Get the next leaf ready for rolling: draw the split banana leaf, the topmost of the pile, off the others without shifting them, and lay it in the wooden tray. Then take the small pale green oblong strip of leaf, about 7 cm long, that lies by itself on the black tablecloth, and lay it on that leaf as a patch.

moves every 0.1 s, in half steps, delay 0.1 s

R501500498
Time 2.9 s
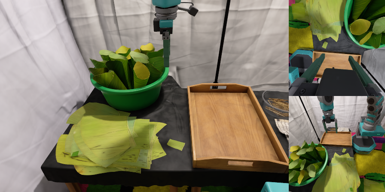C537 R508583408500600500513500599080e541497360

R487512490500498500500
R465532477500496500500
R447548468500492500500
R436560464502490501460
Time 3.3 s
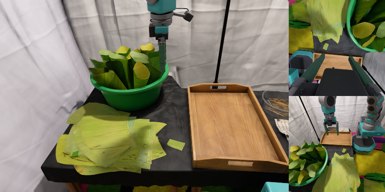C537 R502589404500600500509500600080e535499359

R431568463502488501460
R432570466500488500460
R431572475499488502466
R431578479501486503500
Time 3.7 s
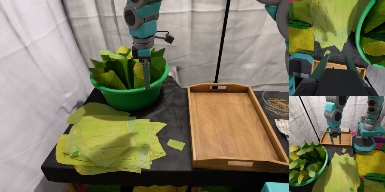C537 R486605398501600500500500600044e522508358

R433580483501486503500
R433578488501486503500
R433582495502486501500
R437584497502486501500
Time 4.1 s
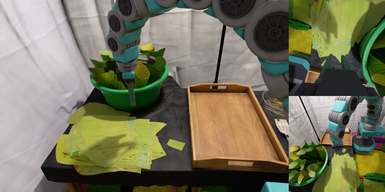C537 R471622395501600500489500599028e508521360

R437586500501488503500
R439582505501490503500
R446576505501490503500
R455564505502492504500
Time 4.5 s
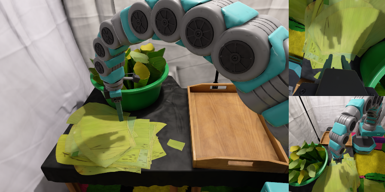C537 R458640395501600499481501598028e496537363

R469542505
R487516502502498501500
hold
hold
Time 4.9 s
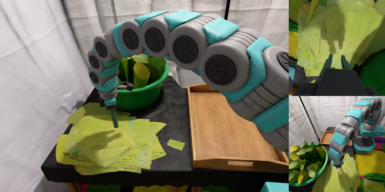C537 R454645396501600500479500598028e492543363

hold
hold
R500526500502502501500
R499550502502504501500
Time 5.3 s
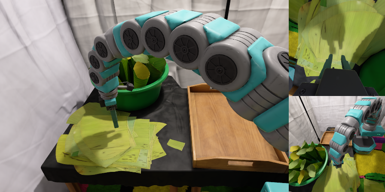C537 R454648396500600500479500598028e492544364

R499558502500504500500
R502550501
R502538501
R500526500
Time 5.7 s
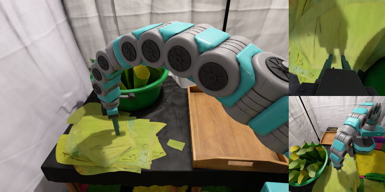C537 R454659397501600500481500598028e490552365

hold
R500508500
hold
hold
R501506498502502501500
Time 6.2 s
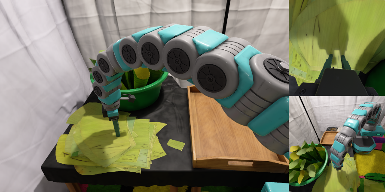C537 R453659397500600500481500598028e490553366

R501502498502502501493
hold
hold
R499504502500500500493
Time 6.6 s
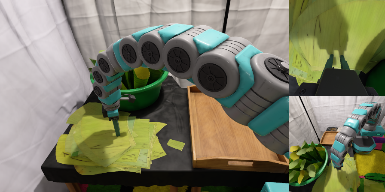C537 R454659396500600500482500598022e490552365

hold
R502504501502500501494
hold
R500504500500500500496
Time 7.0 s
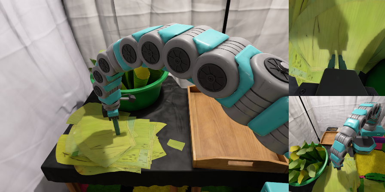C537 R454659397500600500482500598010e490552366

hold
R501504498500500500497
hold
hold
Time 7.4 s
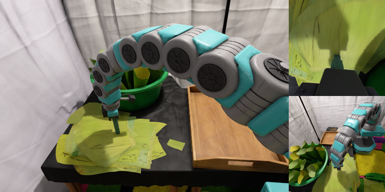C537 R453659397500600500482500598000e490552366

R502500501
R503480499
R505456499
R514432499
R524424498
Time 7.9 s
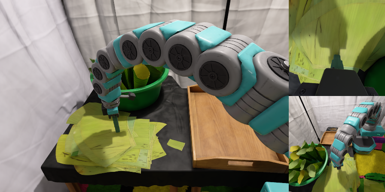C537 R454653396500600500482500598000e493545364

R518454497
R505486499
hold
hold
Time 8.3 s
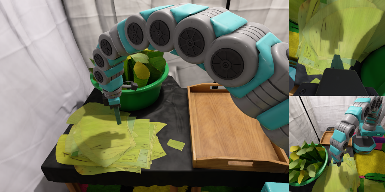C537 R457645396500600500482500598000e495540364

R489514498500498500535
R478528498
R472536500502498501500
R475540499502496501500
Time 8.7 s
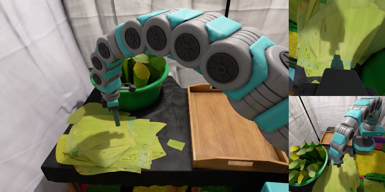C537 R454649396500600500481500598007e491545364

R482544499
R489540498
R496530500
R500522500
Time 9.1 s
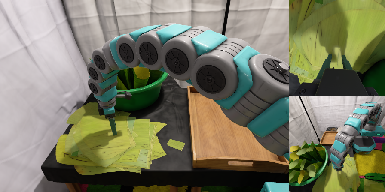C537 R450657396500600500479500598035e488553365

R501512498
R501506498
hold
hold
hold
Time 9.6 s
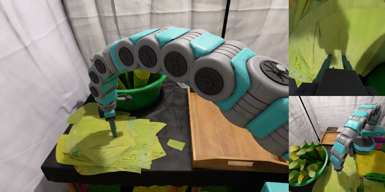C537 R450659396500600500479500598035e488554365

R501504498500500500490
R501504498500500500490
R501504498500500500490
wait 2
R502504501501500498490
R502504501501500498490
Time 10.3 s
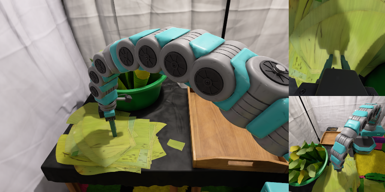C537 R450659396500600500479500598023e488554365

R501504498502500501491
R501504498502500501492
R502504497500500500495
hold
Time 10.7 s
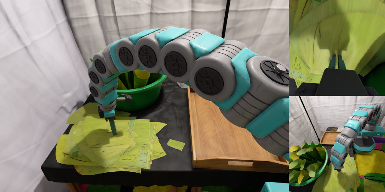C537 R450659396500600500479500598004e488553365

R503504499
hold
hold
hold
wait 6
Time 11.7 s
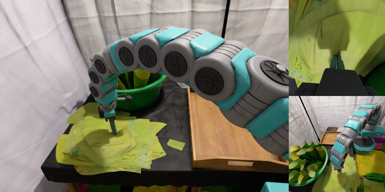C537 R450659396500600500479500598002e488553365

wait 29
R502500501
R503484499
R505462499
R514438497
R525422497
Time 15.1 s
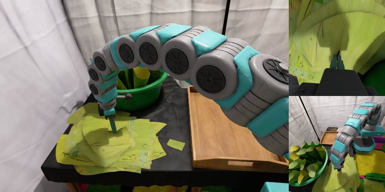C537 R451653396500600500479500598002e490547363

R540418496
R552422494
R560424494
R566430491
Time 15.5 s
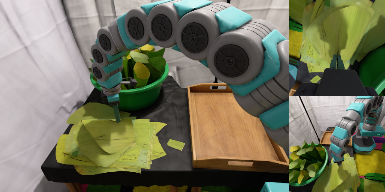C537 R460636395499600501479499598002e501530361

R568430492
R571434491
R568438492
R558444493
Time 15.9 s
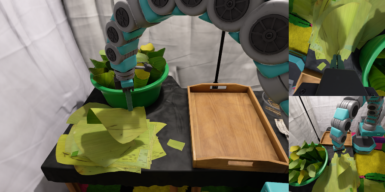C537 R475621393499600501479499598002e514516358

R536468494
R513490498
hold
hold
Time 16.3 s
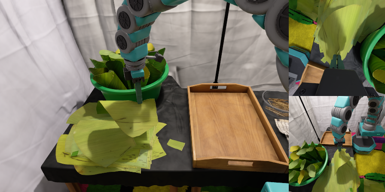C537 R481615392500600500479500598002e518513357

hold
hold
hold
hold
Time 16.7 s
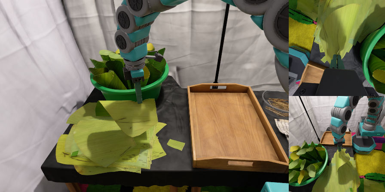C537 R481615392500600500479500598002e518513357

hold
hold
hold
hold
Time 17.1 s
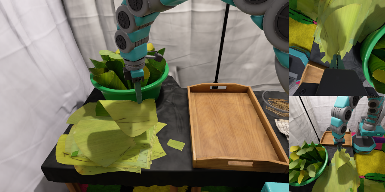C537 R481615392500600500479500598002e518513357

hold
R534496497500502500500
R570492496500506500500
R591486496500508500500
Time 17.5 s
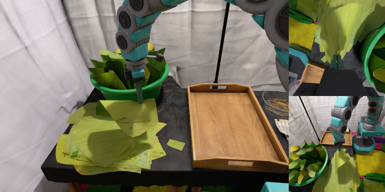C537 R486615392500600500480500598002e524510357

R600490493498510499500
R603488496500512500500
R607492497499512497500
R608492499499512497500
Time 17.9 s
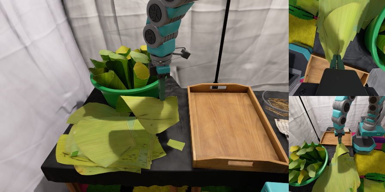C537 R508612392499600501488499599002e542504355

R609494500498512499500
R609496505498512499500e575482496
R608496507499512497500
R606498510499512497500
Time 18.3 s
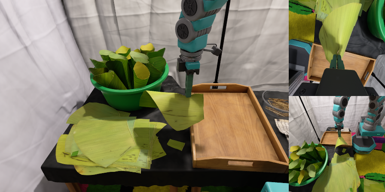C537 R531611392499600500497500600002e559500354

R607500513499510497500
R608504511499510497500
R606508510499510497500
R603520511
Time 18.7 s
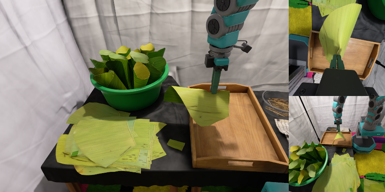C537 R554611395499600500505500600002e577500355

R597538509501502498500
R580562506
R562580505
R541594501
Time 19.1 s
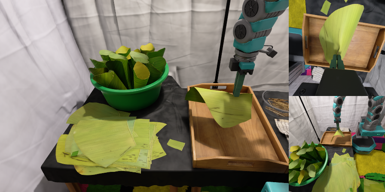C537 R574621397499600500507500600002e589507360

R525602497
R515600498
R512594500
R510582499
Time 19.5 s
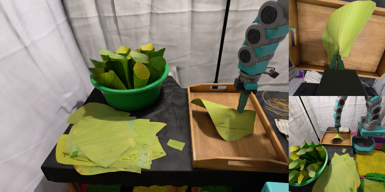C537 R579643396500600500507500600002e589521371

R509570496
R505554499
R504538498500500500536
R503522499
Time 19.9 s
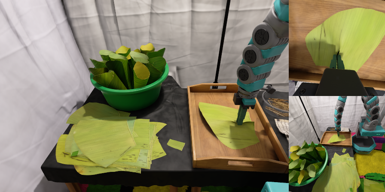C537 R581656396500600500507500600002e589531377

hold
hold
R498502499
hold
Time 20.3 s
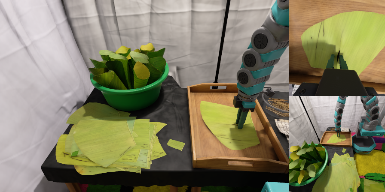C537 R581658396500600500507500600025e589531378

hold
hold
hold
hold
R497470498
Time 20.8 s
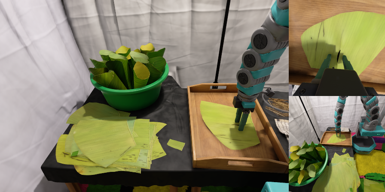C537 R581658396500600500507500600038e589531378

R489440496500500500516
R466430491500504500500
R444436485500508500500
R422456479500510500500
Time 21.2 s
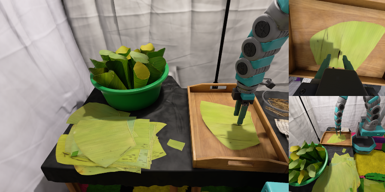C537 R574644394500600501510499599049e584520370

R408480475498514499500
R402496474498516499500
R400504472499518502500
R402506474501518503500
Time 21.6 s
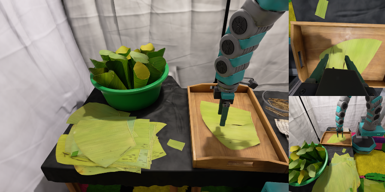C537 R553642389501600500522500598054e565518366

R402504474501518503500
R401504475499518502500
R401506475499518502500
R402506474501518503500
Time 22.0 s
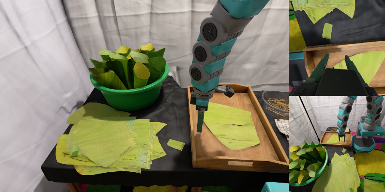C537 R532643383501600500534500594054e545519361

R404504473501516503500
R417504478499512502500e430502469
R435504484499510502500e445502474
R462502489e475498487
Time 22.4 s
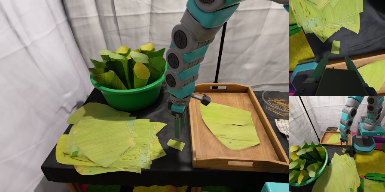C537 R514643378501600500544500590054e529520355

hold
hold
hold
hold
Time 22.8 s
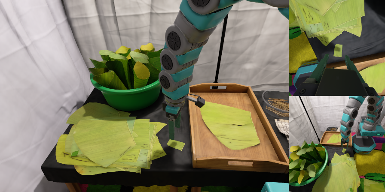C537 R512643378500600500544500590054e529520355

hold
R505528499
R508552498500502500500
R507562497
R503560499502502501500
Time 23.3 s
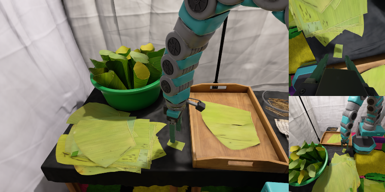C537 R513651377500600499545501589054e527527359

R503552499
R502538501
R499522502
R500514500
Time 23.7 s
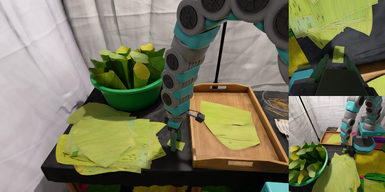C537 R514661378500600499545500589054e525534362

hold
hold
hold
hold
hold
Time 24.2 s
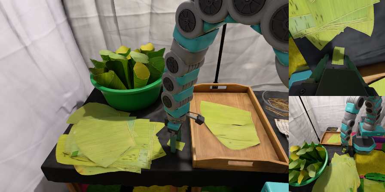C537 R514662378500600500545500589054e524535362

R500500500500500500472
hold
hold
hold
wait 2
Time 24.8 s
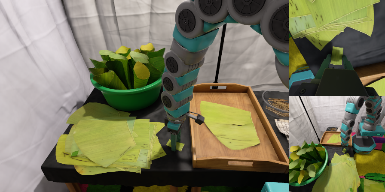C537 R514662378500600500545500589030e524535362

hold
hold
R500498500
R496488500
R491472499
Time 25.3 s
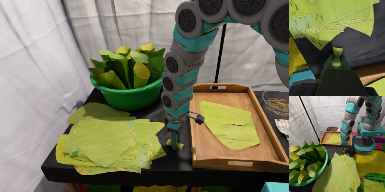C537 R514661378500600500545500589026e524534362

R493454500
R497442501
R500438500
R501446498
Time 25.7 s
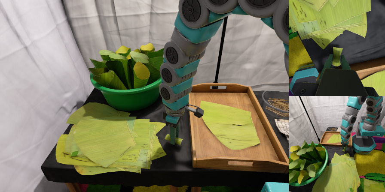C537 R512650378500600500545500589026e527524357

R500468500
R500490500
hold
hold
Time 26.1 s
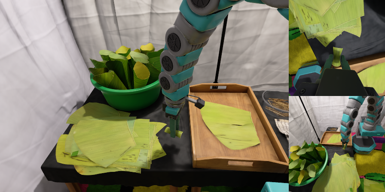C537 R512644378500600500545500589026e528521355

hold
R501500498
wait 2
R501502498
hold
R501500498
R501500498
R519500504500496500500
R549500515500488500500
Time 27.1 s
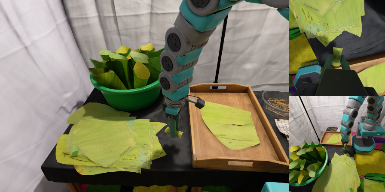C537 R513644378500600500545500589026e530521356

R576500525500480500500
R591498531500472500500
R599498534500468500500
R602500536501468498500
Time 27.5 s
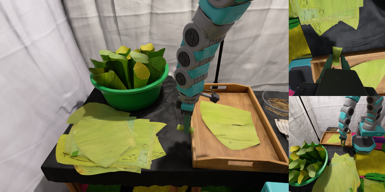C537 R530644383500600500529501596026e548519363

R600500535501468498500
R602498533501468498500
R600506532501476498500
R597518533501486498500
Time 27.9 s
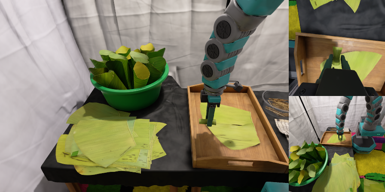C537 R552643391500600500506500600026e568520369

R578536526501492498500
R551556516
R527560509
R511548504
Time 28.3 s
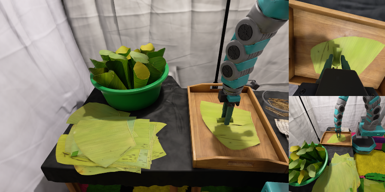C537 R567653396500600499501501600026e578528377

R503530499
R500514500
hold
hold
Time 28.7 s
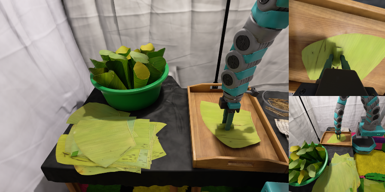C537 R568658396500600500501500600026e576531378

hold
hold
hold
R498504499
hold
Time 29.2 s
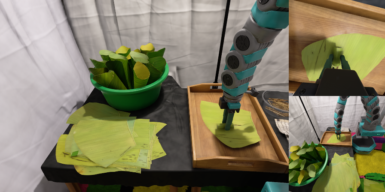C537 R568658396500600500501500600026e576531378

hold
R500500500
hold
hold
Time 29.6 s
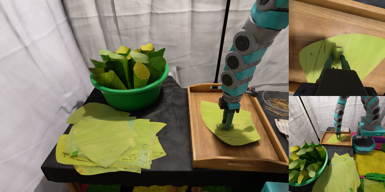C537 R568658396500600500501500600026e576531378

R500502500500500500524
hold
hold
hold
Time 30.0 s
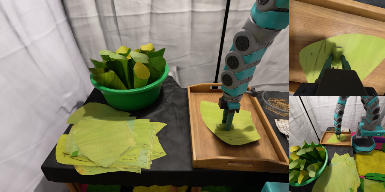C537 R568658396500600500501500600037e576532378

hold
hold
R498498499
R498474499
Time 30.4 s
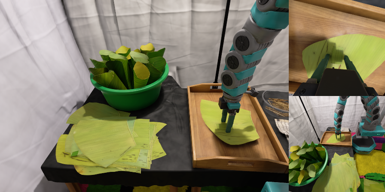C537 R568658396500600500501500600050e576531378

R500440500
R501416498
R501402498
R500408500
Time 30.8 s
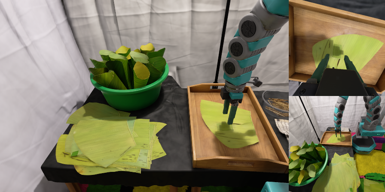C537 R567641396500600501501499600050e580518369

R500424500
R502454501
hold
R500500500
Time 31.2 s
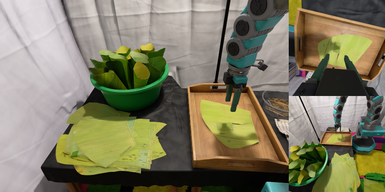C537 R568630397500600500501500600050e582511364

hold
hold
hold
hold
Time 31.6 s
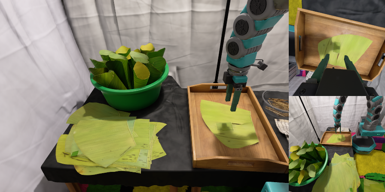C537 R568630396500600500501500600050e582511364

hold
hold
hold
hold
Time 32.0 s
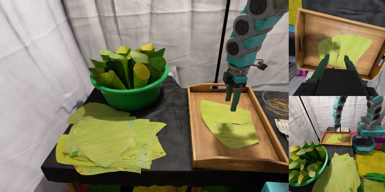C537 R568630396500600500501500600050e582511364

done
